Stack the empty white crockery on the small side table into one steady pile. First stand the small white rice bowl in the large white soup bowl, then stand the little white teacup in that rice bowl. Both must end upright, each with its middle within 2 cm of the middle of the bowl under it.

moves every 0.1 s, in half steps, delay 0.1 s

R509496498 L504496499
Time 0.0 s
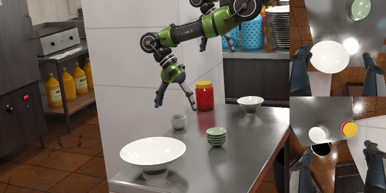C518 R568612744500600500417500555126t500425646i512574647m488574647e626526716 L512633623500600500583500444126t500575645i512426647m488426647e576549606

R508500509501502502500 L507502511500496500500
R507506525504506507500 L512512529501490502500
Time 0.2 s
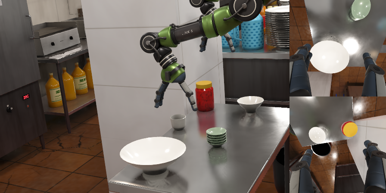C518 R568612744500600500417500555126t500425646i512574647m488574647e625525716 L512633623500600500583500445126t500575645i512426647m488426647e576549606

R513510554508512515500 L527520558501480502500
R523512584511518520500 L541524587501470502500
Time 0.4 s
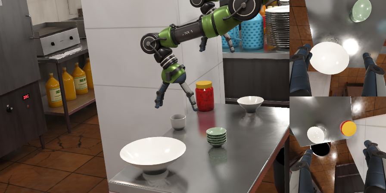C518 R568613746498600501418498557126t500425646i512574647m488574647e625524717 L513635625500600500585501447126t500575645i512426647m488426647e576549607

R537506609513522520500 L558520607499464502500
R547496622513524519500 L569514619499460502500
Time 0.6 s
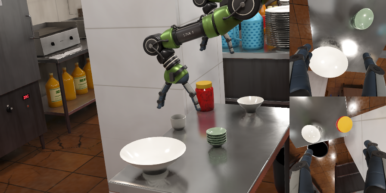C518 R569614753493600504421492561126t500425646i512574647m488574647e629530718 L516637633499600501589501455126t500575645i512426647m488426647e576548609

R554488627512524516500 L579506621500458500500
R561480624511524514500 L583500621500458500500
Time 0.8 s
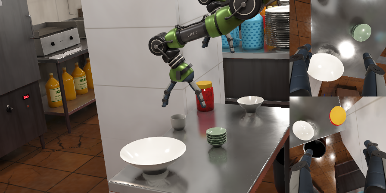C518 R572614763488599509426486566126t500425646i512574647m488574647e634534721 L522638642498600500594502465126t500575645i512426647m488426647e578549613

R561476618509522511500 L586494617501460498500
R561472610507522511500 L589490614501460498500
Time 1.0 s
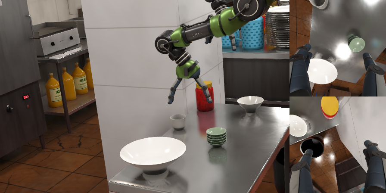C518 R577613774485598512431481570126t500425646i512574647m488574647e639536725 L528638652498600499597502476126t500575645i512426647m488426647e582551616

R557474596508520509500 L592486613501460498500
R551476580506518508500 L594484611500460500500
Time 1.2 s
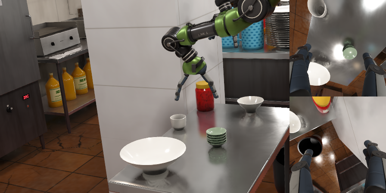C518 R582611783484597515436478573126t500425646i512574647m488574647e642536729 L536638662499600499599501487126t500575645i512426647m488426647e587553618

R542480562507514506500 L595480609500460500500
R533484545505510504500 L596478606501462498500
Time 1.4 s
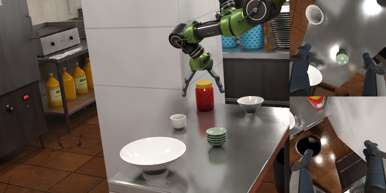C518 R586609790482597517440475576126t500425646i512574647m488574647e645537731 L543637671499600498600501498126t500575645i512426647m488426647e591555620

R523488528 L598476604502462499500
R513492514 L599474602502462499500
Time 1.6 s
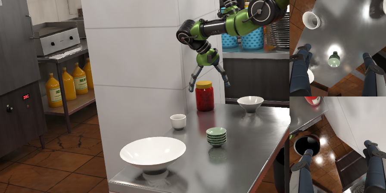C518 R588608793482596519442474577126t500425646i512574647m488574647e647537733 L551635680499600498600501509126t500575645i512426647m488426647e596557622

R507494504 L602472601502460499500
L600470598502460499500
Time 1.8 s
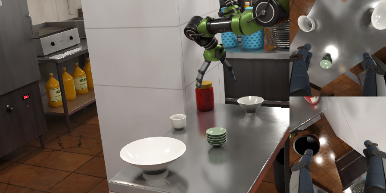C518 R589608795482596520443473578126t500425646i512574647m488574647e648537734 L559633688499600498598501520126t500575645i512426647m488426647e600559624

L603470597502460499500
L603468595502462501500
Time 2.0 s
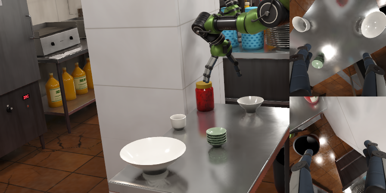C518 R589608795482596520443473578126t500425646i512574647m488574647e648536734 L567631696499600498595501531126t500575645i512426647m488426647e605560625

L605466596502462501500
L606466594502460499500
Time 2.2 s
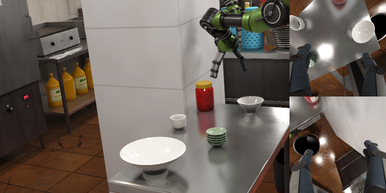C518 R589608795482596520443473578126t500425646i512574647m488574647e648537734 L575628704499600498591502541126t500575645i512426647m488426647e608561627

L601466588502462499500
L595468582502464499500
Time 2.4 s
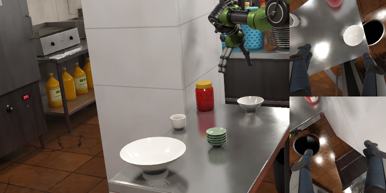C518 R590608795482596520443473578126t500425646i512574647m488574647e648537734 L584626712499600498586501551126t500575645i512426647m488426647e612561629

L582472568504470499500
L566476553504476499500
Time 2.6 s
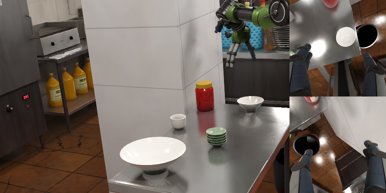C518 R590608795482596520443473578126t500425646i512574647m488574647e648536734 L592623719500600499581501559126t500575645i512426647m488426647e615561631

L544484534502484499500
L526490518
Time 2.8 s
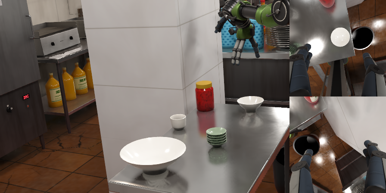C518 R590608795482596520443473578126t500425646i512574647m488574647e648536734 L597621723500600499577501564126t500575645i512426647m488426647e618561632

hold
hold
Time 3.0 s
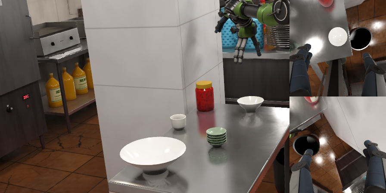C518 R589608795482596520443473578126t500425646i512574647m488574647e648536734 L599621725500600500575500566126t500575645i512426647m488426647e619561633

hold
hold
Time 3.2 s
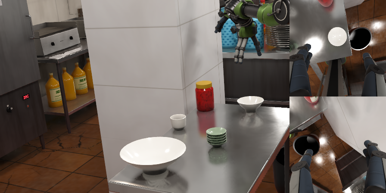C518 R589608795482596520443473578126t500425646i512574647m488574647e648536734 L599621725500600500575500566126t500575645i512426647m488426647e619561633

hold
hold
R504494493 L500496494
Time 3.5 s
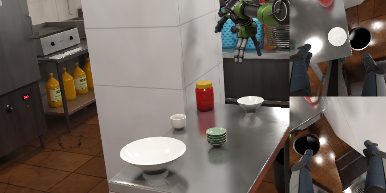C518 R589608795482596520443473578126t500425646i512574647m488574647e648536734 L599621725500600500575500566126t500575645i512426647m488426647e619561633

hold
hold
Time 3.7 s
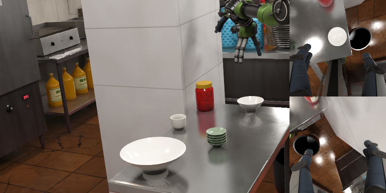C518 R590607795482596520443473578126t500425646i512574647m488574647e648537734 L599621725500600500575500566126t500575645i512426647m488426647e619561633

R502496492 L502498494
hold
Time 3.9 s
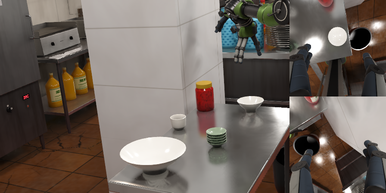C518 R590607795482596520443473578126t500425646i512574647m488574647e648537733 L599620724500600500575500566126t500575645i512426647m488426647e619561633

hold
hold
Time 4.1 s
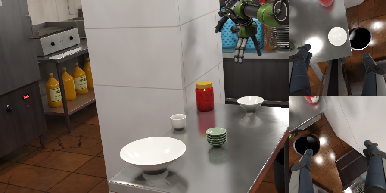C518 R590607794482596520443473578126t500425646i512574647m488574647e648538733 L599620724500600500575500566126t500575645i512426647m488426647e619561632

R501498496 L501500498
R501506496e496502505 L501506498e499506504
R501518496e496514505 L501520498e499520504
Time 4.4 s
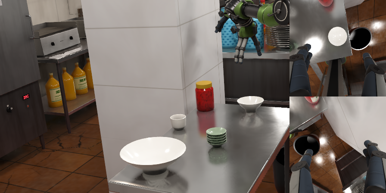C518 R590607794482596520443473578126t500425646i512574647m488574647e648538733 L599621724500600500575500566126t500575645i512426647m488426647e619561632

R501534496e497532503 L501536496e499536502
R501548496e496542505 L501550496e499548502
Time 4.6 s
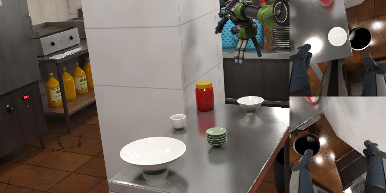C518 R590609794482596520443473578126t500425646i512574647m488574647e648539733 L599623724500600500575500566126t500575645i512426647m488426647e619562633

R501562496e496546505 L501564496e497554503
R503568497e496548505 L501568498e497554503
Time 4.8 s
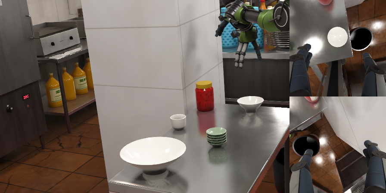C518 R590614794482596520443473578126t500425646i512574647m488574647e648542733 L599627724500600500575500566126t500575645i512426647m488426647e619566632

R503564497e496548505 L501564498e497554503
R503558497e496550505 L501558498e497554503
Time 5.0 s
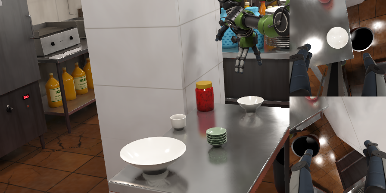C518 R590619794482596520443473578126t500425646i512574647m488574647e648547733 L599633724500600500575500566126t500575645i512426647m488426647e619571632

R501552496e497550503 L501554496e499556502
R501554496e497550503 L501556496e499556502
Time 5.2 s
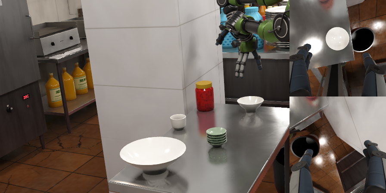C518 R590624795482596520443473578126t500425646i512574647m488574647e648551734 L599638724500600500575500566126t500575645i512426647m488426647e619575633

R501554496e497552503 L501556496e499556502
R501556496e497552503 L501558496e497556503
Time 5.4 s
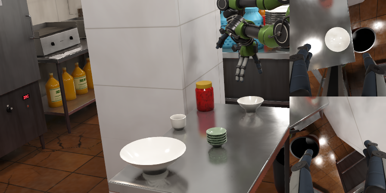C518 R590629794482596520443473578126t500425646i512574647m488574647e648556734 L599642724500600500575500566126t500575645i512426647m488426647e619580633

R501556496e497552503 L501558498e497556503
R501556496e497552503 L501556498e497556503
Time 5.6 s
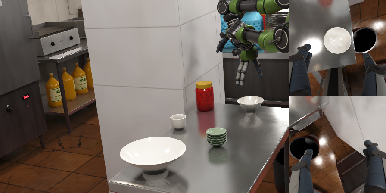C518 R590634794482596520443473578126t500425646i512574647m488574647e648561734 L599647724500600500575500566126t500575645i512426647m488426647e619585633

R501556496e497552503 L501556498e497556503
R501550496e499554502 L501550496e499558502
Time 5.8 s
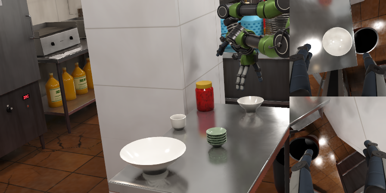C518 R590639794482596520443473578126t500425646i512574647m488574647e648566734 L599652724500600500575500566126t500575645i512426647m488426647e619590633

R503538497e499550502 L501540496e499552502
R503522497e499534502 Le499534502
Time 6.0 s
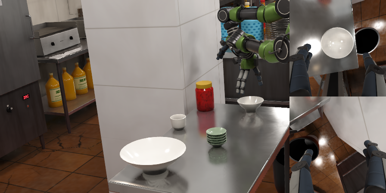C518 R590643795482596520443473578126t500425646i512574647m488574647e648571734 L599656724500600500575500566126t500575645i512426647m488426647e619595633

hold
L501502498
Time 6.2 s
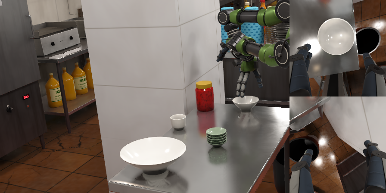C518 R590645795482596520443473578126t500425646i512574647m488574647e648575733 L599658724500600500575500566126t500575645i512426647m488426647e619599632

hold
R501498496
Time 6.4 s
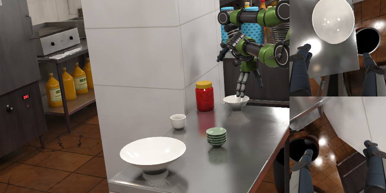C518 R590645795482596520443473578126t500425646i512574647m488574647e648576733 L599658724500600500575500566126t500575645i512426647m488426647e619599632

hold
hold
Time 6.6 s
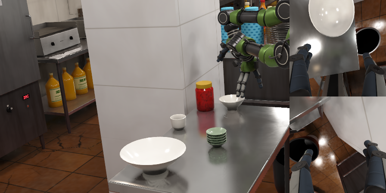C518 R590645795482596520443473578126t500425646i512574647m488574647e648576733 L599658724500600500575500566126t500575645i512426647m488426647e619599633

L496498501502492501500
L490498505502484501500
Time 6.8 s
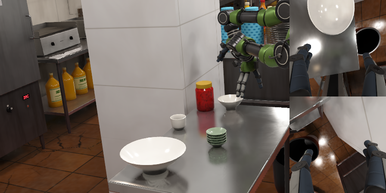C518 R590645795482596520443473578126t500425646i512574647m488574647e648575733 L599658724500600500575500566126t500575645i512426647m488426647e619599633

L480500511499472502500
L475500515499464502500
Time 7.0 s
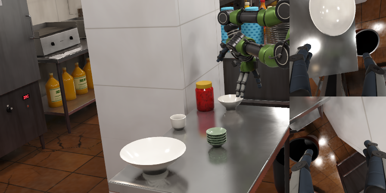C518 R590645795482596520443473578126t500425646i512574647m488574647e648575733 L598658725500600500572500570126t500575645i512426647m488426647e619599632

L470500518499456502500
L467500519500452500500
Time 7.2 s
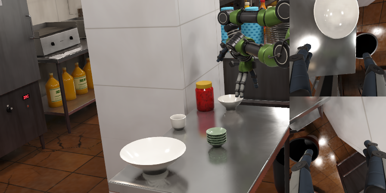C518 R590645795482596520443473578126t500425646i512574647m488574647e648575733 L596659727500600500564501577126t500575645i512426647m488426647e619599633

L467500521502450501500
L467500521502450501500
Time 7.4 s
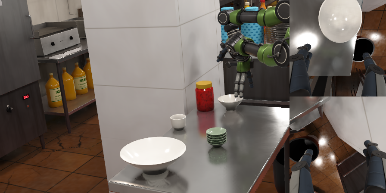C518 R590645795482596520443473578126t500425646i512574647m488574647e648575733 L593659728500600499553501585126t500575645i512426647m488426647e618598634

L465500521502450501500
L465502519502450501500
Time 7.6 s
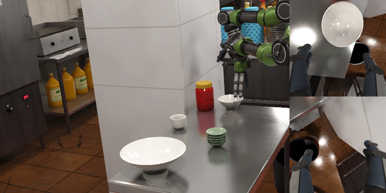C518 R590645795482596520443473578126t500425646i512574647m488574647e648575733 L591659731500600500540500592126t500575645i512426647m488426647e618598635

L468502518502454501500
L470500516502458501500
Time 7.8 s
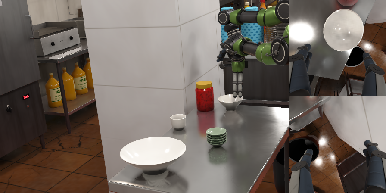C518 R590645795482596520443473578126t500425646i512574647m488574647e648575733 L588659732500600500527500596126t500575645i512426647m488426647e617597636

L475500513502466501500
L480498511502474501500
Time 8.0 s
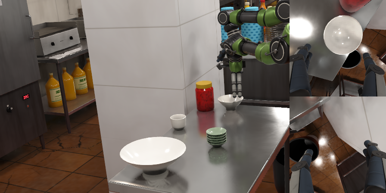C518 R590645795482596520443473578126t500425646i512574647m488574647e648575733 L585659734500600500516500599126t500575645i512426647m488426647e617596637

L490500505502484501500
L496498501
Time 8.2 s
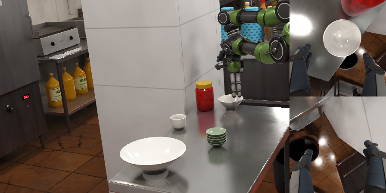C518 R590645795482596520443473578126t500425646i512574647m488574647e648575733 L584660735500600500509500600126t500575645i512426647m488426647e616595637

L499498498499496502500
hold
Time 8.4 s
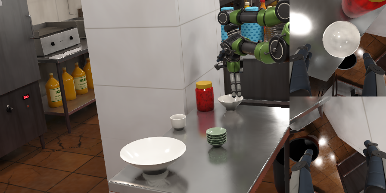C518 R590645795482596520443473578126t500425646i512574647m488574647e648576733 L583660735500600501506499600126t500575645i512426647m488426647e616595638

hold
hold
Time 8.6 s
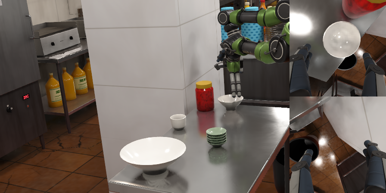C518 R590645795482596520443473578126t500425646i512574647m488574647e648576733 L583659735500600500506500600126t500575645i512426647m488426647e616595638

L498500501500496500500
L493504502501492498500
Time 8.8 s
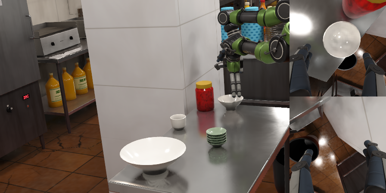C518 R590645795482596520443473578126t500425646i512574647m488574647e648576733 L583660735499600500506500600126t500575645i512426647m488426647e616595638

L486510506501486498500
L481516509500480500500
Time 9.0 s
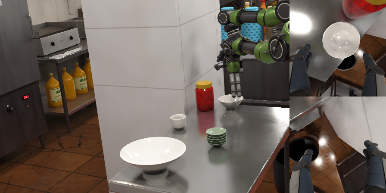C518 R590645795482596520443473578126t500425646i512574647m488574647e648575733 L583660736500600500503500600126t500575645i512426647m488426647e616595638

L478522510500478500500
L481530509500478500500
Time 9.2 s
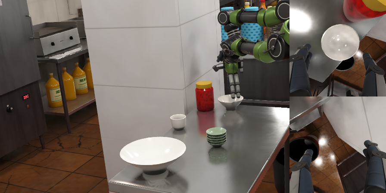C518 R590645795482596520443473578126t500425646i512574647m488574647e648575733 L581662737500600500497500600126t500575645i512426647m488426647e615593640

L486536506
L491542502
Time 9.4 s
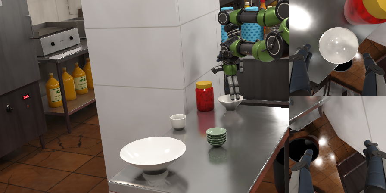C518 R590645795482596520443473578126t500425646i512574647m488574647e648575733 L579664738500600500491500600126t500575645i512426647m488426647e615592642

L496540499
L499536496500498500500
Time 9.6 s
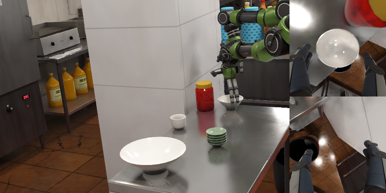C518 R590645795482596520443473578126t500425646i512574647m488574647e648576733 L578668738500600500490500599126t500575645i512426647m488426647e614590643

L501526496
L501518496
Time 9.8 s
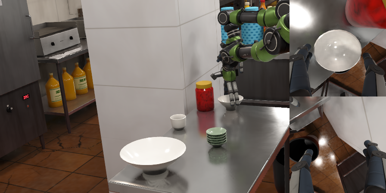C518 R590645795482596520443473578126t500425646i512574647m488574647e648576733 L578671738501600499489501599126t500575645i512426647m488426647e613589644

L501512496
hold
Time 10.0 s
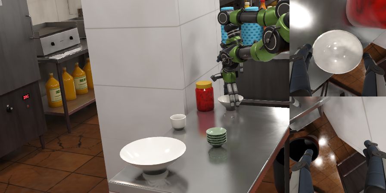C518 R590645795482596520443473578126t500425646i512574647m488574647e648576733 L578672738501600499489501599126t500575645i512426647m488426647e613588645

L501500496
hold
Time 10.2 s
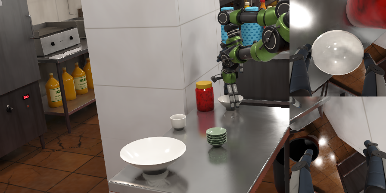C518 R590645795482596520443473578126t500425646i512574647m488574647e648576733 L578673738501600500489501599126t500575645i512426647m488426647e613587646

hold
Lt500491500i500509500m500509500
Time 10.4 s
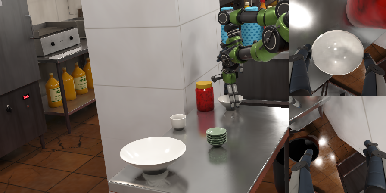C518 R590645795482596520443473578126t500425646i512574647m488574647e648576733 L578673738501600500489500599126t500575645i512426647m488426647e613587646

Lt500488500i500512500m500512500
Lt500489500i500511500m500511500
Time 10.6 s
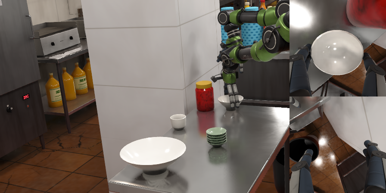C518 R590645795482596520443473578126t500425646i512574647m488574647e648576733 L578673738501600500489500599122t500570646i512431647m488431647e613587646

Lt500489500i500511500m500507500
Lt500496501i500502501m500502501
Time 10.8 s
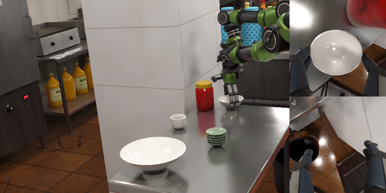C518 R590645795482596520443473578126t500425646i512574647m488574647e648576733 L578673738501600500489501599110t500564645i512438647m488437647e613587646

Lt500486503i500509502m500510502
Lt500476503i500517503m500519503
Lt500474503i500521503m500522503
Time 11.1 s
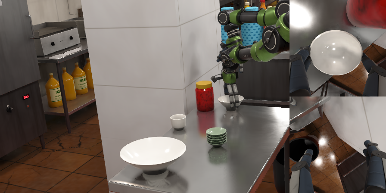C518 R590645795482596520443473578126t500425646i512574647m488574647e648576733 L578673738501600500489500599109t500563646i512438647m488437647e613587646

Lt500473501i500523502m500524502
hold
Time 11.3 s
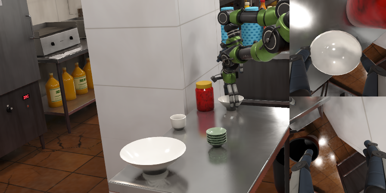C518 R590645795482596520443473578126t500425646i512574647m488574647e648576733 L578673738501600500489500599105t500561646i512440647m488438647e613587646

hold
hold
hold
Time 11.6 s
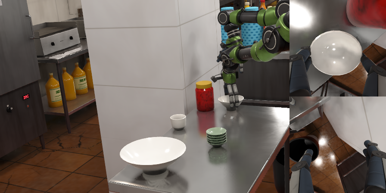C518 R590645795482596520443473578126t500425646i512574647m488574647e648576733 L578673738501600500489500599104t500561646i512440647m488439647e613587646

L501492496
L501486496
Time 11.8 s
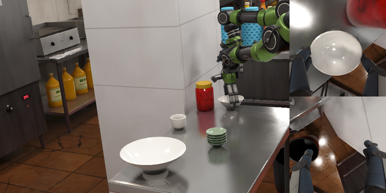C518 R590645795482596520443473578126t500425646i512574647m488574647e648576733 L578673738501600500489500599104t500561646i512441647m488439647e613587646

L501476496
L503468497
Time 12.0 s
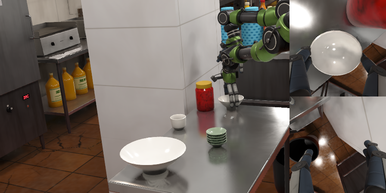C518 R590645795482596520443473578126t500425646i512574647m488574647e648576733 L578672738501600500489500599104t500561646i512441647m488439647e613588645

L506460493
L507454492
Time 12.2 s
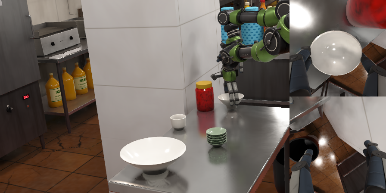C518 R590645795482596520443473578126t500425646i512574647m488574647e648576733 L579670738500600500489500599104t500561646i512441647m488439647e613589644

L507458490
L508466488
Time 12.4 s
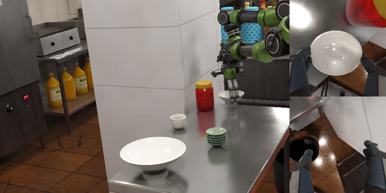C518 R590645795482596520443473578126t500425646i512574647m488574647e648576733 L579666738500600500489500599104t500561646i512441647m488439647e614591643

L507476492
hold
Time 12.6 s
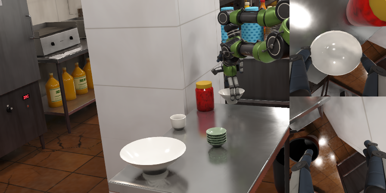C518 R590645795482596520443473578126t500425646i512574647m488574647e648576733 L579664737500600500489500599104t500561646i512441647m488439647e615592641

hold
hold
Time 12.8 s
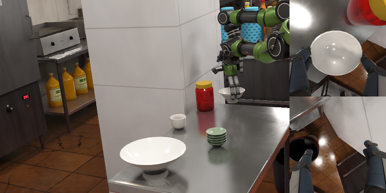C518 R590645795482596520443473578126t500425646i512574647m488574647e648576733 L580663737500600500489500599104t500561646i512441647m488439647e615593640

L501496496
hold
hold
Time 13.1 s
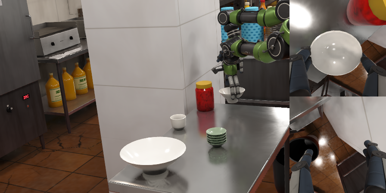C518 R590645795482596520443473578126t500425646i512574647m488574647e648576733 L580663737501600500489500599104t500561646i512441647m488439647e615593640

L495498482
L486496463
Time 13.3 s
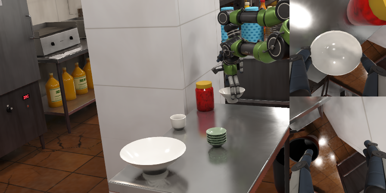C518 R590645795482596520443473578126t500425646i512574647m488574647e648576733 L580663737501600500489500599104t500561646i512441647m488439647e615593640

L474496434502502501500
L460494411501504502500
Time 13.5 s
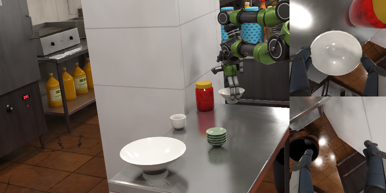C518 R590645795482596520443473578126t500425646i512574647m488574647e648576733 L579663734500600500489500599104t500561646i512441647m488439647e615594638

L444492392
L433488382
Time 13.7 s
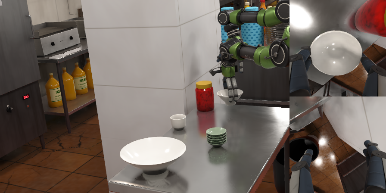C518 R590645795482596520443473578126t500425646i512574647m488574647e648576733 L575663727500600500490500600104t500561646i512441647m488439647e616598633

L423486379500502500500
L417482379
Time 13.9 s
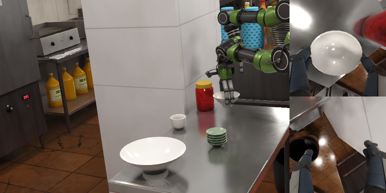C518 R590645794482596520443473578126t500425646i512574647m488574647e648576733 L569662717499600500491500600104t500561646i512441647m488439647e615602626

L414482381500502500500
L412480382
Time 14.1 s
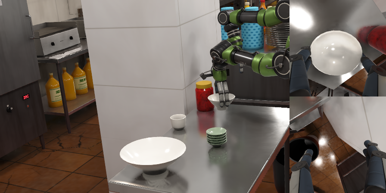C518 R590645794482596520443473578126t500425646i512574647m488574647e648575733 L562661708500600501491499600104t500561646i512441647m488439647e615604620

L412478382500502500500
L411478384
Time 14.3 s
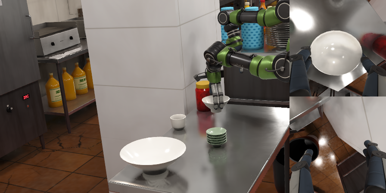C518 R590645795482596520443473578126t500425646i512574647m488574647e648575734 L555659699500600501492499600104t500561646i512441647m488439647e614606616

L411478384498502499500
L411478384
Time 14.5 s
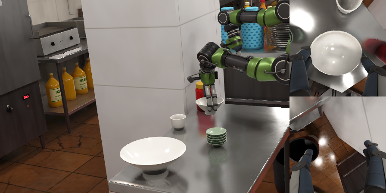C518 R590645794482596520443473578126t500425646i512574647m488574647e648575734 L547658689500600501492499600104t500561646i512441647m488440647e612606612

L411476384498502499500
L414474383
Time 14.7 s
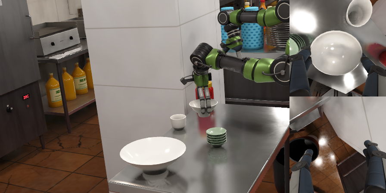C518 R590645794482596520443473578126t500425646i512574647m488574647e648575733 L540656680500600501493499600104t500561646i512441647m488440647e610606609

L414474383499502502500
L414474381
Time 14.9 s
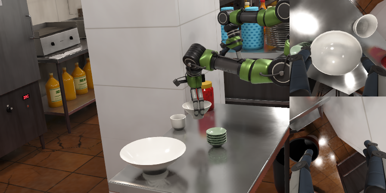C518 R590645794482596520443473578126t500425646i512574647m488574647e648575733 L532654671500600500493500600104t500561646i512441647m488440647e607606607

L416474381
L417476379500502500500
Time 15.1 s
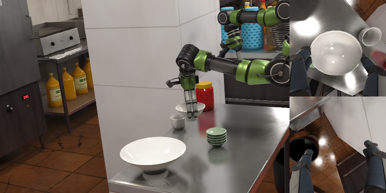C518 R590645794482596520443473578126t500425646i512574647m488574647e648575733 L525652662500600501494499600104t500561646i512441647m488440647e604606604

L419478378
L422480377
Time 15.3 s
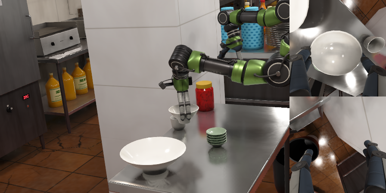C518 R590645794482596520443473578126t500425646i512574647m488574647e648575733 L518650652500600501494499600104t500561646i512441647m488440647e600604602

L422482377
L424486375
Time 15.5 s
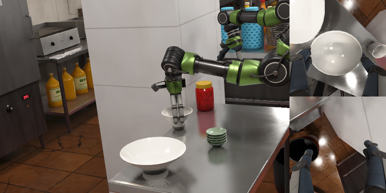C518 R590645794482596520443473578126t500425646i512574647m488574647e648575733 L511649643500600501494499600104t500561646i512441647m488440647e596603599

L427492374500502500500
L429498373
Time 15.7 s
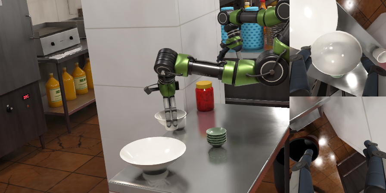C518 R590645794482596520443473578126t500425646i512574647m488574647e648575733 L505648633500600501495499600104t500561646i512441647m488440647e591601597

L434506376
L438512384
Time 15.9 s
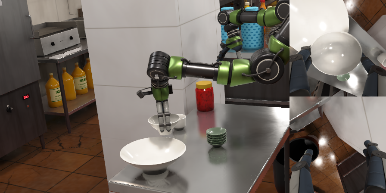C518 R590645794482596520443473578126t500425646i512574647m488574647e648576733 L499648623500600501495499600104t500561646i512441647m488440647e587598593

L448518399
L460520415498500501500
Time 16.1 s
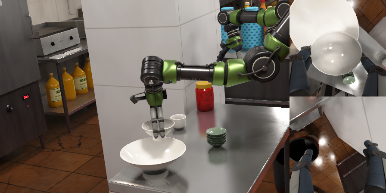C518 R589645794482596520443473578126t500425646i512574647m488574647e648576733 L493650613500600501495499600104t500561646i512441647m488440647e582595590

L474524440
L486524463
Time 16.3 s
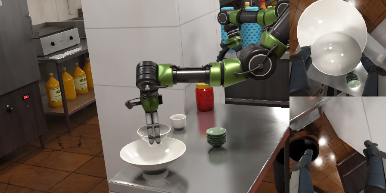C518 R589645794482596520443473578126t500425646i512574647m488574647e648576733 L490652607500600501495499600104t500561646i512441647m488440647e578592587

L495518482
hold
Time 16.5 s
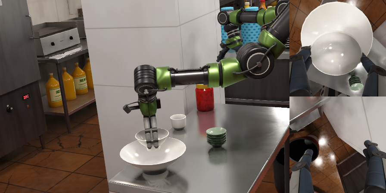C518 R589645794482596520443473578126t500425646i512574647m488574647e648576733 L488654604500600500495500600104t500561646i512441647m488440647e576591586

hold
L502498499
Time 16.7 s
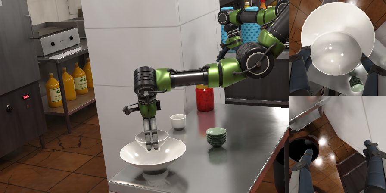C518 R589645794482596520443473578126t500425646i512574647m488574647e648576733 L488655604500600500495500600104t500561646i512441647m488440647e576590585

hold
hold
hold
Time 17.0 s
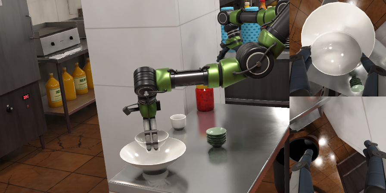C518 R589645794482596520443473578126t500425646i512574647m488574647e648576733 L488655603500600500495500600104t500561646i512441647m488440647e576590585

hold
L503496503
hold
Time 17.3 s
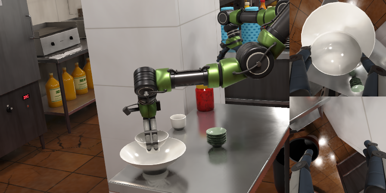C518 R589645794482596520443473578126t500425646i512574647m488574647e648576733 L488655603500600500495500600104t500561646i512441647m488440647e576590585

hold
hold
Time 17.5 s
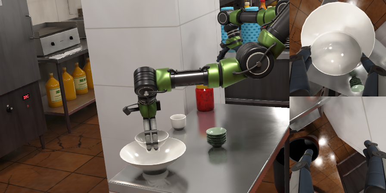C518 R589645794482596520443473578126t500425646i512574647m488574647e648576733 L488655604500600500495500600104t500561646i512441647m488440647e576590585

hold
L503510503
L502524507
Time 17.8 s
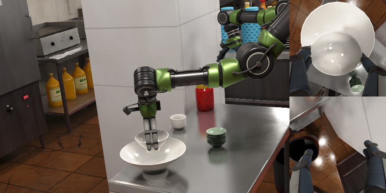C518 R589645794482596520443473578126t500425646i512574647m488574647e648576733 L488655604500600500495500600104t500561646i512441647m488440647e576590585

L500538508
L500544506
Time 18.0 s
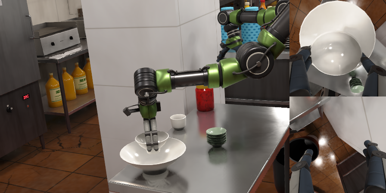C518 R590645794482596520443473578126t500425646i512574647m488574647e648576733 L488657604500600500495500600104t500561646i512441647m488440647e576590586

L501546504
L502542501
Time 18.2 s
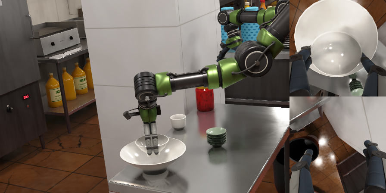C518 R590645794482596520443473578126t500425646i512574647m488574647e648576733 L488660605500600500495500600104t500561646i512441647m488440647e574589586

L502534501
L504526499
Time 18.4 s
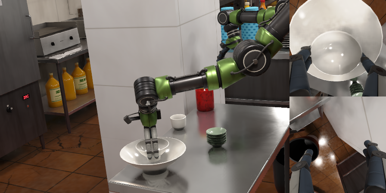C518 R589645794482596520443473578126t500425646i512574647m488574647e648576733 L488664605500600500495500600104t500561646i512441647m488440647e573588586

L504518499
L504512501
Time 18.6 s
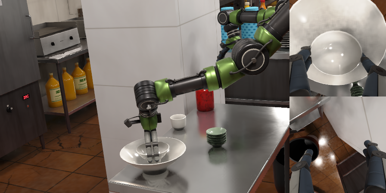C518 R589645794482596520443473578126t500425646i512574647m488574647e648576733 L488667605500600500495500600104t500561646i512441647m488440647e572587586

hold
hold
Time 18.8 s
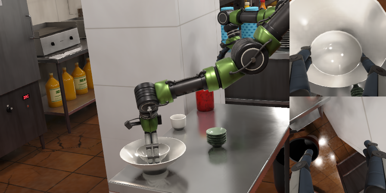C518 R590645794482596520443473578126t500425646i512574647m488574647e648576733 L488668605500600500495500600104t500561646i512441647m488440647e572587586

hold
hold
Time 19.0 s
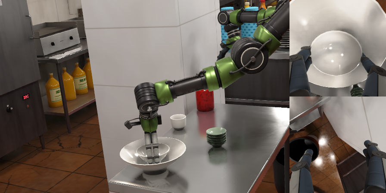C518 R590645794482596520443473578126t500425646i512574647m488574647e648575733 L488668605499600500495500600104t500561646i512441647m488440647e572586586

L504504499t500487502i500510502m500511502
Lt500500501i500500501m500500501
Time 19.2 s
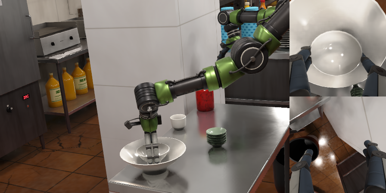C518 R590645794482596520443473578126t500425646i512574647m488574647e648575733 L488668605499600500495500600103t500561646i512441647m488440647e572586586

Lt500501500i500499500m500499500
Lt500502500i500498500m500498500
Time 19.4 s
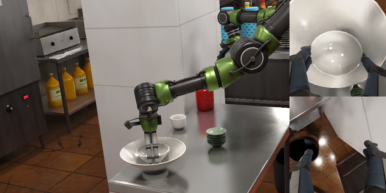C518 R590645794482596520443473578126t500425646i512574647m488574647e648575733 L488668605499600500495500600108t500563646i512439647m488438647e572586586

Lt500502500i500498500m500498500
Lt500507500i500493500m500493500
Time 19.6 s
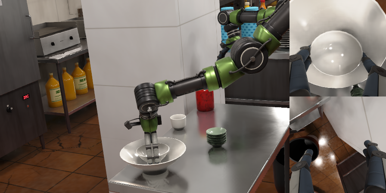C518 R590645794482596520443473578126t500425646i512574647m488574647e648575734 L488669605499600500495500600111t500565645i512437647m488436646e572586586

Lt500510500i500488500m500494501
Lt500509500m500491500
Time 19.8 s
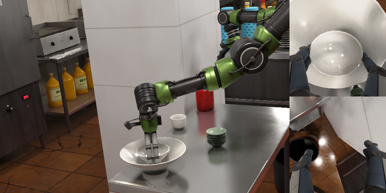C518 R590645794482596520443473578126t500425646i512574647m488574647e648575733 L488669605500600500495500600120t500569645i512433647m488432647e571586586

Lt500507500i500496500m500495500
Lt500506499i500496499m500498500
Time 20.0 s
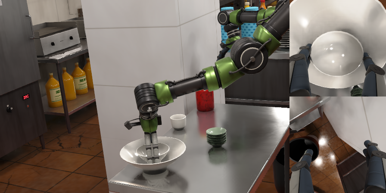C518 R590645794482596520443473578126t500425646i512574647m488574647e648575733 L488669605499600500495500600126t500573646i512429648m488426647e572586586

L505494497i500495498
L506480495t500504498i500494497
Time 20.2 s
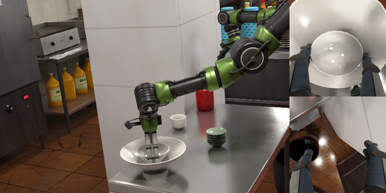C518 R590645794482596520443473578126t500425646i512574647m488574647e648575733 L488668605499600500495500600126t500575646i512430649m488426647e572586586

L506458500t500505497i500494497
L505432510t500499499i500497498
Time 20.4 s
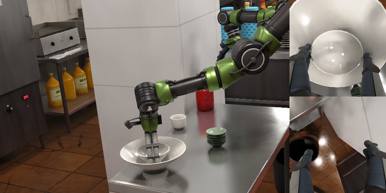C518 R589645794482596520443473578126t500425646i512574647m488574647e648575733 L488667605500600500495500600126t500578645i512426647m488426647e572587586

L510424538500498500500t500497501i500501500
L515434575499496498500t500496501
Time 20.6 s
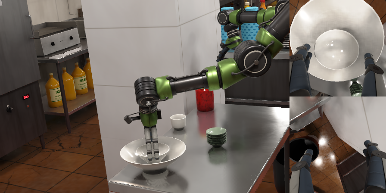C518 R589645794482596520443473578126t500425646i512574647m488574647e648576733 L488662606500600500495500600126t500578644i512424646m488426647e574589586

L521456606499494498500
L525478626499492496500
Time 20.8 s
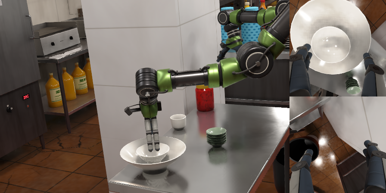C518 R590645794482596520443473578126t500425646i512574647m488574647e648576733 L489657612500600500494500600126t500576645i512425646m488426647e576591588

L527492633499492498500
L529500636499492498500
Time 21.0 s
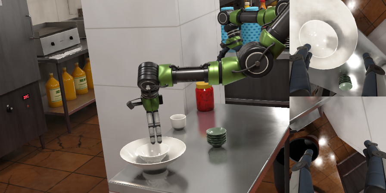C518 R590645794482596520443473578126t500425646i512574647m488574647e648575733 L491655622501600499492501600126t500575645i512426646m488426647e578592592

L531504634501492498500
L536506634500492500500
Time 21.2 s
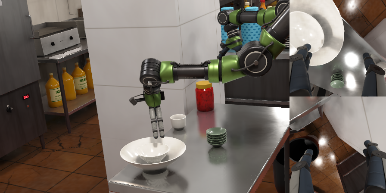C518 R589645794482596520443473578126t500425646i512574647m488574647e648575733 L494655633502600499490502599126t500575645i512426646m488426647e579592597

L538508632500490500500
L540510633500490500500
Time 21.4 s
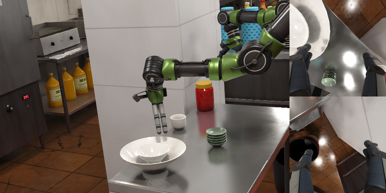C518 R590645794482596520443473578126t500425646i512574647m488574647e648576733 L496656644502600499487502599126t500575645i512426646m488426647e580592601

L544510632502490501500
L547508631502492501500
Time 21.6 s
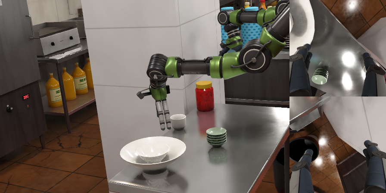C518 R590645794482596520443473578126t500425646i512574647m488574647e648576733 L500657655502600498484502599126t500575645i512426646m488426647e582592606

L549508629501492502500
L552506628501492502500
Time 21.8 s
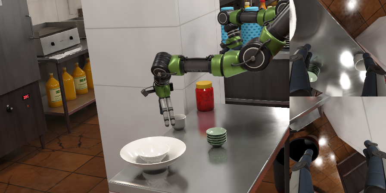C518 R590645794482596520443473578126t500425646i512574647m488574647e648576733 L504658665502600499482502598126t500575645i512426646m488426647e583592610

L552506622501492502500
L551504611503492503500
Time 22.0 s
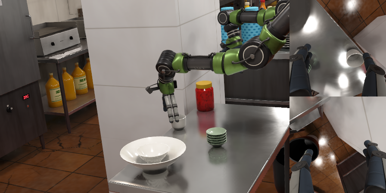C518 R590645794482596520443473578126t500425646i512574647m488574647e648576733 L508659676502600499480502598126t500575645i512426646m488426647e585591615

L546502593503492503500
L539502574
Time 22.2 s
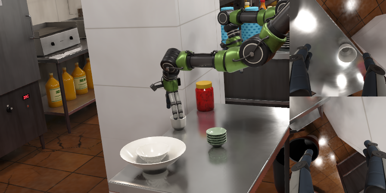C518 R590645794482596520443473578126t500425646i512574647m488574647e648576733 L512659685501600499478501597126t500575645i512426646m488426647e586591619

L527500550
hold
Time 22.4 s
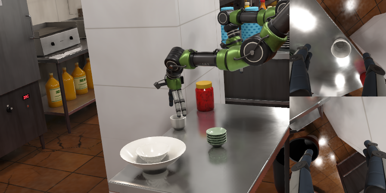C518 R590645795482596520443473578126t500425646i512574647m488574647e648576733 L515659691500600500476500597126t500575645i512426646m488426647e588590622

L507498511
hold
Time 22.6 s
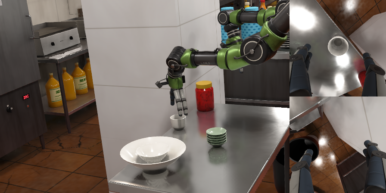C518 R590645795482596520443473578126t500425646i512574647m488574647e648576733 L516660693500600500476500597126t500575645i512426646m488426647e588590624

hold
hold
hold
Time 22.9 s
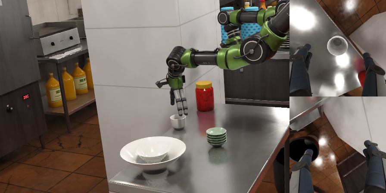C518 R590645794482596520443473578126t500425646i512574647m488574647e648576733 L516660694500600500476500597126t500575645i512426646m488426647e588590624

hold
L501498496
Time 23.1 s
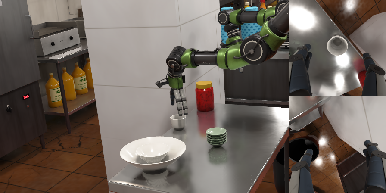C518 R590645794482596520443473578126t500425646i512574647m488574647e648576733 L516659694500600500476500597126t500575645i512426646m488426647e588590624

L502498494
hold
hold
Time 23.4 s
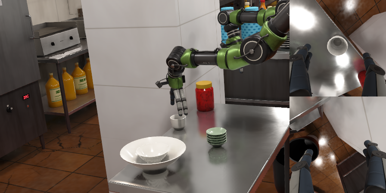C518 R590645794482596520443473578126t500425646i512574647m488574647e648576733 L516659693500600500476500597126t500575645i512426646m488426647e588590624

hold
L499512496t500495500i500505500m500504500
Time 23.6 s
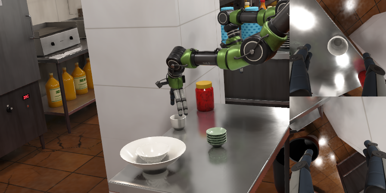C518 R590645794482596520443473578126t500425646i512574647m488574647e648576733 L516659693500600500476500597126t500575645i512426646m488426647e588590624

L497524497t500488500i500513500m500512500
L497538497t500488500i500512500m500511500
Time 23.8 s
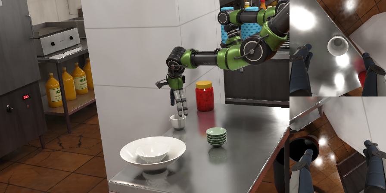C518 R590645794482596520443473578126t500425646i512574647m488574647e648576733 L516660693500600500476500597126t500572646i512429647m488429647e588590624

L499544498t500489500i500512500m500510499
L501542496t500489500i500512500m500510500
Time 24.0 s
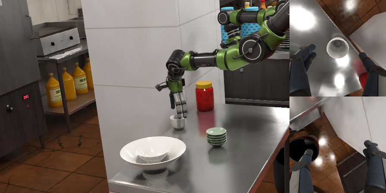C518 R590645794482596520443473578126t500425646i512574647m488574647e648576733 L515664693501600500476500597108t500563646i512438647m488437647e587589624

L501536496t500488500i500512500m500511500
L503526497t500498500i500502500m500502500
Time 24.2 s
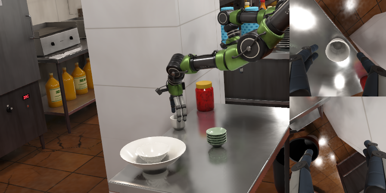C518 R590645794482596520443473578126t500425646i512574647m488574647e648576733 L515668693501600500476500597096t500557646i512445647m488443647e586587625

L503518497t500489500i500508500m500509500
L503510497t500497500i500502500m500504500
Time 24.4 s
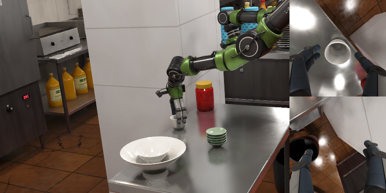C518 R590645794482596520443473578126t500425646i512574647m488574647e648576733 L515670693500600500476500597090t500554646i512448647m488446647e585586626

hold
Lm500501500
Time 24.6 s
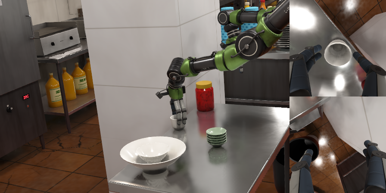C518 R590645794482596520443473578126t500425646i512574647m488574647e648576733 L515671693501600500476500597081t500549646i512452647m488451647e585586626

hold
hold
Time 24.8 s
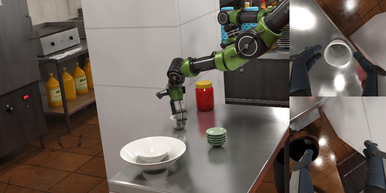C518 R590645794482596520443473578126t500425646i512574647m488574647e648576733 L515671693500600500476500597082t500550646i512451647m488451647e584585626

Lt500496500i500505500m500504500
hold
Lt500496500i500505500m500504500
Lt500496500i500505500m500505500
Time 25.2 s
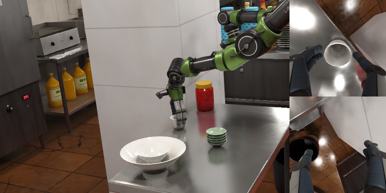C518 R590645794482596520443473578126t500425646i512574647m488574647e648576733 L515671693500600500476500597076t500547646i512454647m488453647e584585626

Lt500495500i500505500
Li500505500m500505500
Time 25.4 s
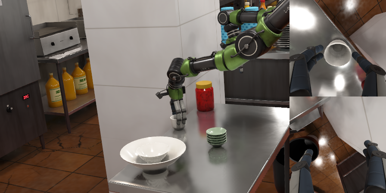C518 R590645794482596520443473578126t500425646i512574647m488574647e648576733 L515671693500600500476500597072t500545646i512457647m488455647e584585626

Lt500495500i500505500m500505500
Lt500495500i500505500m500505500
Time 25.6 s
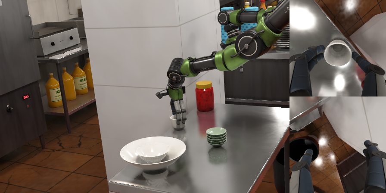C518 R590645794482596520443473578126t500425646i512574647m488574647e648576733 L515671693500600500476500597067t500542646i512460647m488458647e584585626

Lt500495500i500505500m500505500
Lt500495500i500505500m500505500
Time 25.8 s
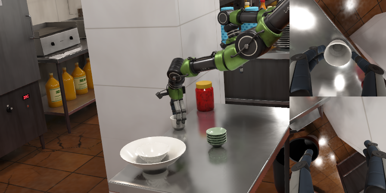C518 R590645794482596520443473578126t500425646i512574647m488574647e648576733 L515671693500600500476500597061t500540646i512462647m488461647e584585626

Lt500501500i500500499m500505500
Lt500498500i500502500m500502500
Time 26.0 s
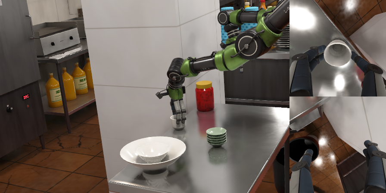C518 R590645794482596520443473578126t500425646i512574647m488574647e648576733 L515671693500600500476500597058t500538646i512464647m488463647e584585626

Lt500491498i500506499m500505499
Lt500485497i500510499m500508498
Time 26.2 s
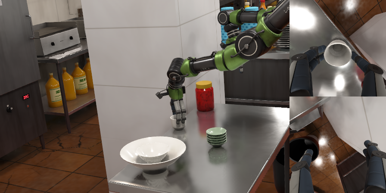C518 R590645794482596520443473578126t500425646i512574647m488574647e648576733 L515671693500600500476500597058t500539646i512464646m488464647e584585626

L502494499t500484497i500511499m500511498
L502486499t500485497i500513498m500512498
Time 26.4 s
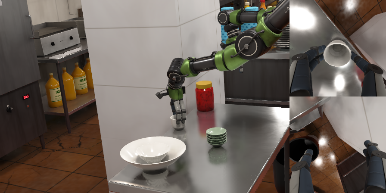C518 R590645794482596520443473578126t500425646i512574647m488574647e648576733 L515671693500600500476500597056t500536645i512464646m488464647e584585626

L503474497
L503462497m500513498
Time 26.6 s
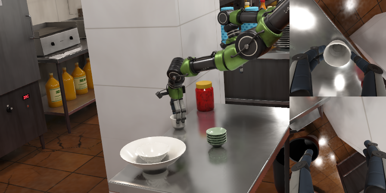C518 R590645794482596520443473578126t500425646i512574647m488574647e648576733 L515670693500600500476500597055t500536645i512464647m488464647e585586626

L503454497
L503448497
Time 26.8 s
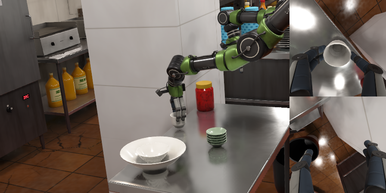C518 R590645794482596520443473578126t500425646i512574647m488574647e648576733 L515667693500600500476500597055t500536645i512464647m488464647e586587625

L503456497
L503472497
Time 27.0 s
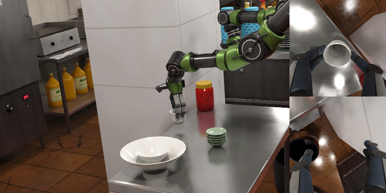C518 R590645794482596520443473578126t500425646i512574647m488574647e648576733 L515663693500600500476500597055t500536645i512464647m488464647e587588624

hold
hold
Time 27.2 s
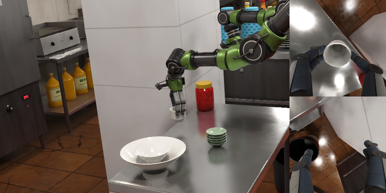C518 R590645794482596520443473578126t500425646i512574647m488574647e648576733 L515661693500600500476500597055t500536645i512464647m488464647e588589624

hold
L494492486498500501500
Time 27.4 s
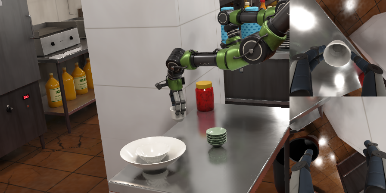C518 R590645794482596520443473578126t500425646i512574647m488574647e648576733 L515661693500600500476500597055t500536645i512464647m488464647e588589624

L484488470496500501500
L468482447491500502500
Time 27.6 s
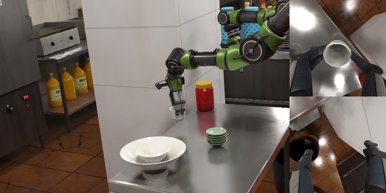C518 R590645795482596520443473578126t500425646i512574647m488574647e648576733 L515661692500600499476501597055t500536645i512464647m488464647e588589624

L455478426491500502500
L444470406
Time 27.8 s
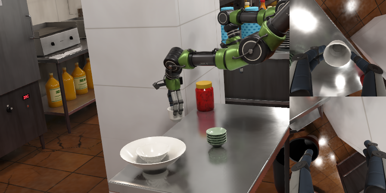C518 R590645795482596520443473578126t500425646i512574647m488574647e648576733 L512659688500600497476503597055t500536645i512464647m488464647e587589623

L438466392496500501500
L437462383
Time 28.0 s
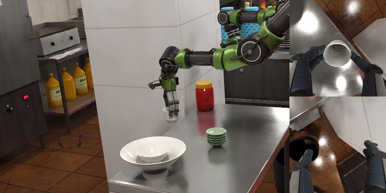C518 R590645795482596520443473578126t500425646i512574647m488574647e648576733 L507657681499600495476504597055t500536645i512464647m488464647e585589620

L438460379
L440460378500498500500
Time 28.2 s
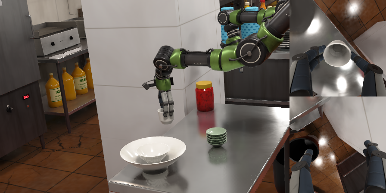C518 R590645794482596520443473578126t500425646i512574647m488574647e648576733 L501654671499600495476505597055t500536645i512464647m488464647e583589617

L445460375
L452462373
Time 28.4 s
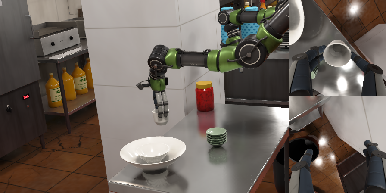C518 R590645794482596520443473578126t500425646i512574647m488574647e648576733 L496651662499600495475505597055t500536645i512464647m488464647e581589613

L457464370
L464470366
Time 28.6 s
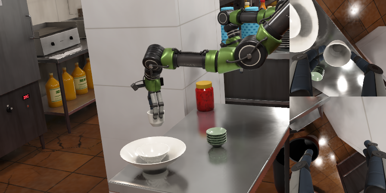C518 R590645794482596520443473578126t500425646i512574647m488574647e648576733 L492648651499600495475505597055t500536645i512464647m488464647e579589608

L471476364
L481484361
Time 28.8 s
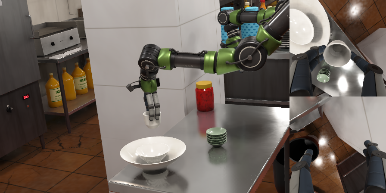C518 R590645794482596520443473578126t500425646i512574647m488574647e648576733 L489646641499600495475504597055t500536645i512464647m488464647e577589604

L491490362
L500498366
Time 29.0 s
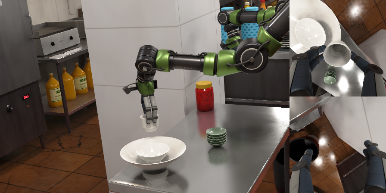C518 R590645794482596520443473578126t500425646i512574647m488574647e648576733 L487645630499600495475504597055t500536645i512464647m488464647e577590599

L507504377
L512514395
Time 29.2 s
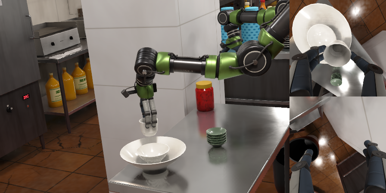C518 R590645794482596520443473578126t500425646i512574647m488574647e648576733 L486645619499600495475504597055t500536645i512464647m488464647e577591594

L514520417
L513528443
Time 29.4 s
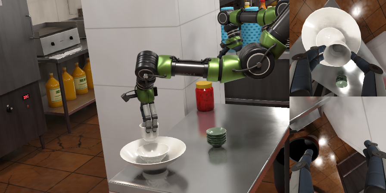C518 R590645794482596520443473578126t500425646i512574647m488574647e648576733 L487646610499600495475504597055t500536645i512464647m488464647e578592590

L510528465
L507520483
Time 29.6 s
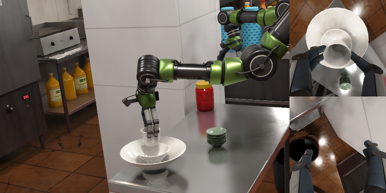C518 R590645794482596520443473578126t500425646i512574647m488574647e648576733 L488649606499600495475504597055t500536645i512464647m488464647e579593588

L504510493
hold
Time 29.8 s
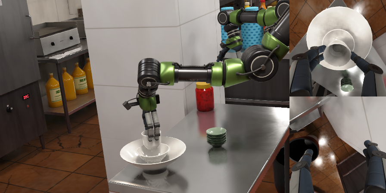C518 R589645794482596520443473578126t500425646i512574647m488574647e648575733 L488651605500600495475505597055t500536645i512464647m488464647e580593587

hold
hold
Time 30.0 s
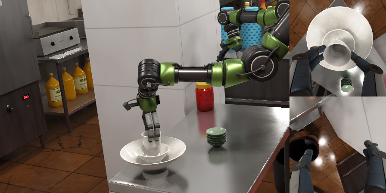C518 R589645794482596520443473578126t500425646i512574647m488574647e648575733 L488651604499600495475505597055t500536645i512464647m488464647e580594587

hold
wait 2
L503496503
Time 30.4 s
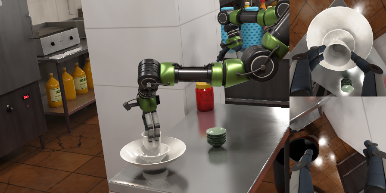C518 R589645794482596520443473578126t500425646i512574647m488574647e648575733 L488651604499600495475505597055t500536645i512464647m488464647e580594587

hold
hold
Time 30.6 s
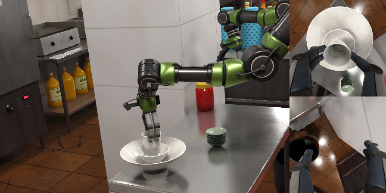C518 R589645794482596520443473578126t500425646i512574647m488574647e648575733 L488651604499600495475505597055t500536645i512464647m488464647e580594587

hold
hold
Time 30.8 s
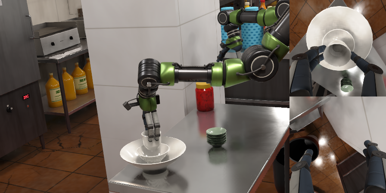C518 R590645794482596520443473578126t500425646i512574647m488574647e648576733 L488651605499600495475505597055t500536645i512464647m488464647e580594587

L502510499
L501520498
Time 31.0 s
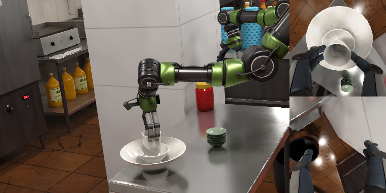C518 R590645794482596520443473578126t500425646i512574647m488574647e648576733 L488651605499600495475505597055t500536645i512464647m488464647e580594587

L501532498
L500536500
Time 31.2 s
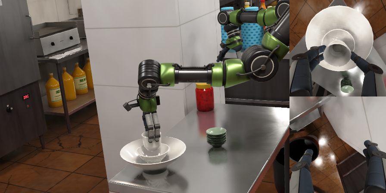C518 R590645794482596520443473578126t500425646i512574647m488574647e648576733 L488652605499600495475505597055t500536645i512464647m488464647e580594587

L500536500
L502532501
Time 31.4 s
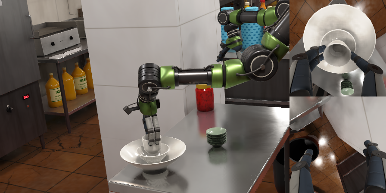C518 R590645794482596520443473578126t500425646i512574647m488574647e648576733 L488655605500600495475505597055t500536645i512464647m488464647e579593587

L502526499
L502522499
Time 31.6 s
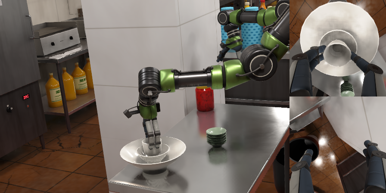C518 R589645794482596520443473578126t500425646i512574647m488574647e648576733 L488658605500600495475505597055t500536645i512464647m488464647e579593587

L502516499
L502512501
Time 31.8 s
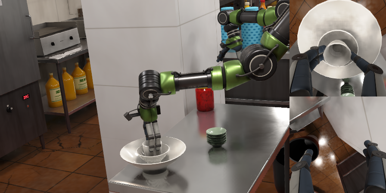C518 R589645794482596520443473578126t500425646i512574647m488574647e648576733 L488661605500600495475505597055t500536645i512464647m488464647e579593587

hold
hold
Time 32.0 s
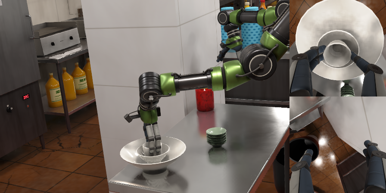C518 R590645794482596520443473578126t500425646i512574647m488574647e648576733 L488662605500600495475505597055t500536645i512464647m488464647e578592587

L504500499
hold
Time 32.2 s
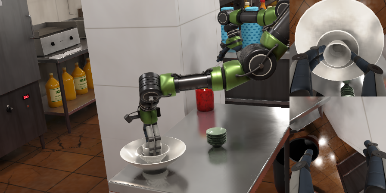C518 R590645794482596520443473578126t500425646i512574647m488574647e648576733 L488662605499600495475505597055t500536645i512464646m488464647e578592587

hold
hold
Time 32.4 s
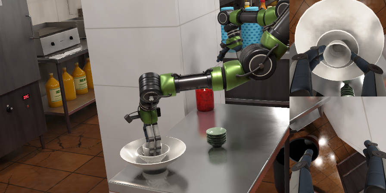C518 R590645794482596520443473578126t500425646i512574647m488574647e648575733 L488662605499600495475505597055t500536645i512464646m488464647e578592587

L502502499
L502506501
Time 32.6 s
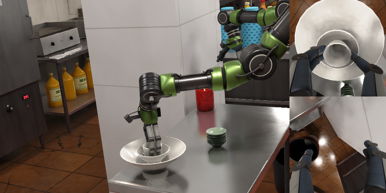C518 R590645794482596520443473578126t500425646i512574647m488574647e648575733 L488662605499600495475505597055t500536645i512464646m488464647e578593587

hold
hold
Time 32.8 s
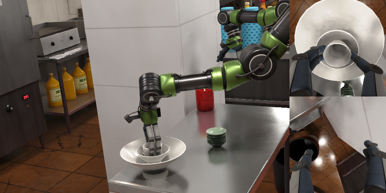C518 R590645794482596520443473578126t500425646i512574647m488574647e648575733 L488662605499600495475505597055t500536645i512464646m488464647e578592587

Lt500487499
hold
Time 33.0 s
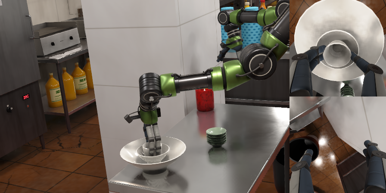C518 R590645794482596520443473578126t500425646i512574647m488574647e648575733 L488662605499600495475504597055t500536645i512464646m488464647e578592587

hold
L504502499t500493499i500507499m500507499
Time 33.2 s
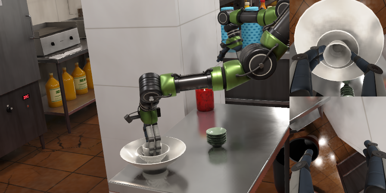C518 R590645794482596520443473578126t500425646i512574647m488574647e648575734 L488662605499600495475504597055t500536645i512464646m488464647e578592587

L504500499t500500499i500500501m500500501
Lt500501500i500498500m500498500
L502496499t500502500i500497500m500497500
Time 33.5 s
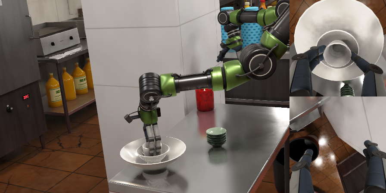C518 R590645794482596520443473578126t500425646i512574647m488574647e648575734 L488662605499600495475504597056t500537645i512464647m488464647e578592587

L502488499t500503500i500497499m500496499
L502476499t500508500i500492500m500493500
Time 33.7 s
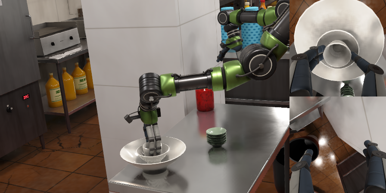C518 R589645794482596520443473578126t500425646i512574647m488574647e648575734 L488662605499600495475505597059t500538645i512462647m488462647e578592587

L502458499t500516500i500485500m500486500
L504440499t500522500i500479500m500479500
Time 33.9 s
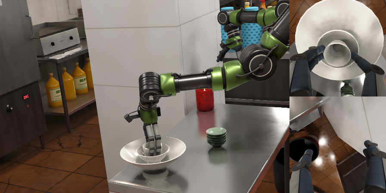C518 R589645794482596520443473578126t500425646i512574647m488574647e648576733 L488661605499600495475505597065t500541645i512459647m488459647e579593587

L509422498t500524500i500480500m500479500
L517408499502500499500t500517501i500483500m500482500
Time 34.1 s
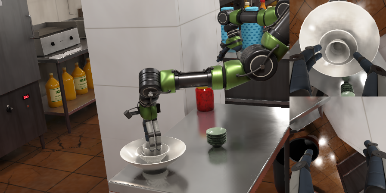C518 R590645794482596520443473578126t500425646i512574647m488574647e648576733 L488657605499600495475505597088t500553645i512448647m488448647e579593587

L535408496i500489500m500489500
L552416494504500499500t500507500i500492500m500492500
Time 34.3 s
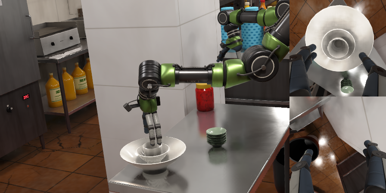C518 R590645794482596520443473578126t500425646i512574647m488574647e648576733 L489650605499600495475504597115t500567646i512435647m488435647e580594587

L561432493505500497500
L559448492507500498500
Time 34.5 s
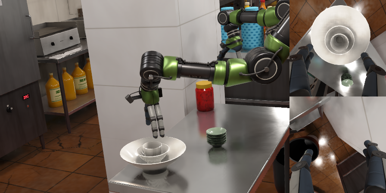C518 R589645794482596520443473578126t500425646i512574647m488574647e648576733 L492643604499600496475503597125t500571646i512429647m488429647e583596587

L548462493i500499500
L537472494
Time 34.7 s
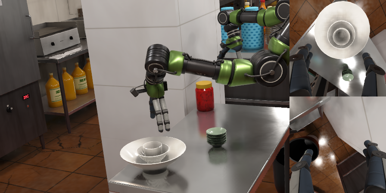C518 R590645794482596520443473578126t500425646i512574647m488574647e648575733 L497638604500600498475502597126t500574646i512427647m488427647e586599586

L524484497
hold
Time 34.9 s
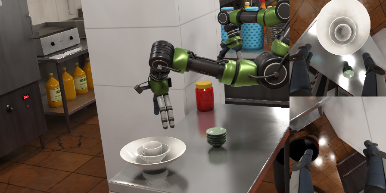C518 R590645794482596520443473578126t500425646i512574647m488574647e648575733 L500636603500600499475501597126t500574646i512427647m488427647e589600586

L506496500
hold
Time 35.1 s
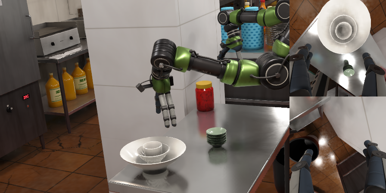C518 R590645794482596520443473578126t500425646i512574647m488574647e648575734 L501635603500600499475501597126t500574646i512427647m488427647e590600586

hold
hold
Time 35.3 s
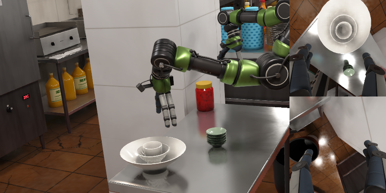C518 R589645794482596520443473578126t500425646i512574647m488574647e648575734 L501635603500600499475501597126t500574646i512427647m488427647e590601586

hold
hold
hold
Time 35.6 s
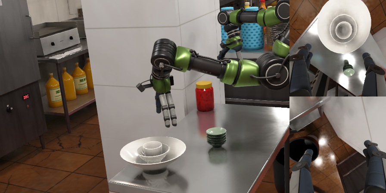C518 R590645794482596520443473578126t500425646i512574647m488574647e648575733 L501635603500600499475501597126t500574646i512427647m488427647e590601586

hold
hold
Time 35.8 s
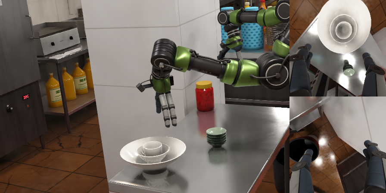C518 R590645794482596520443473578126t500425646i512574647m488574647e648575733 L501635603500600499475501597126t500574646i512427647m488427647e590601586

hold
hold
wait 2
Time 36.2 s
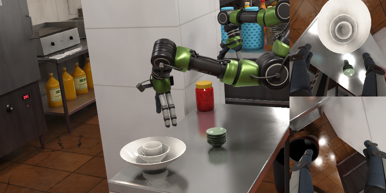C518 R590645794482596520443473578126t500425646i512574647m488574647e648575733 L501635603500600499475501597126t500574646i512427647m488427647e590600586

hold
hold
hold
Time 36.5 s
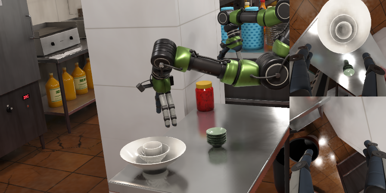C518 R590645794482596520443473578126t500425646i512574647m488574647e648575733 L501635603500600499475501597126t500574646i512427647m488427647e590600586

done
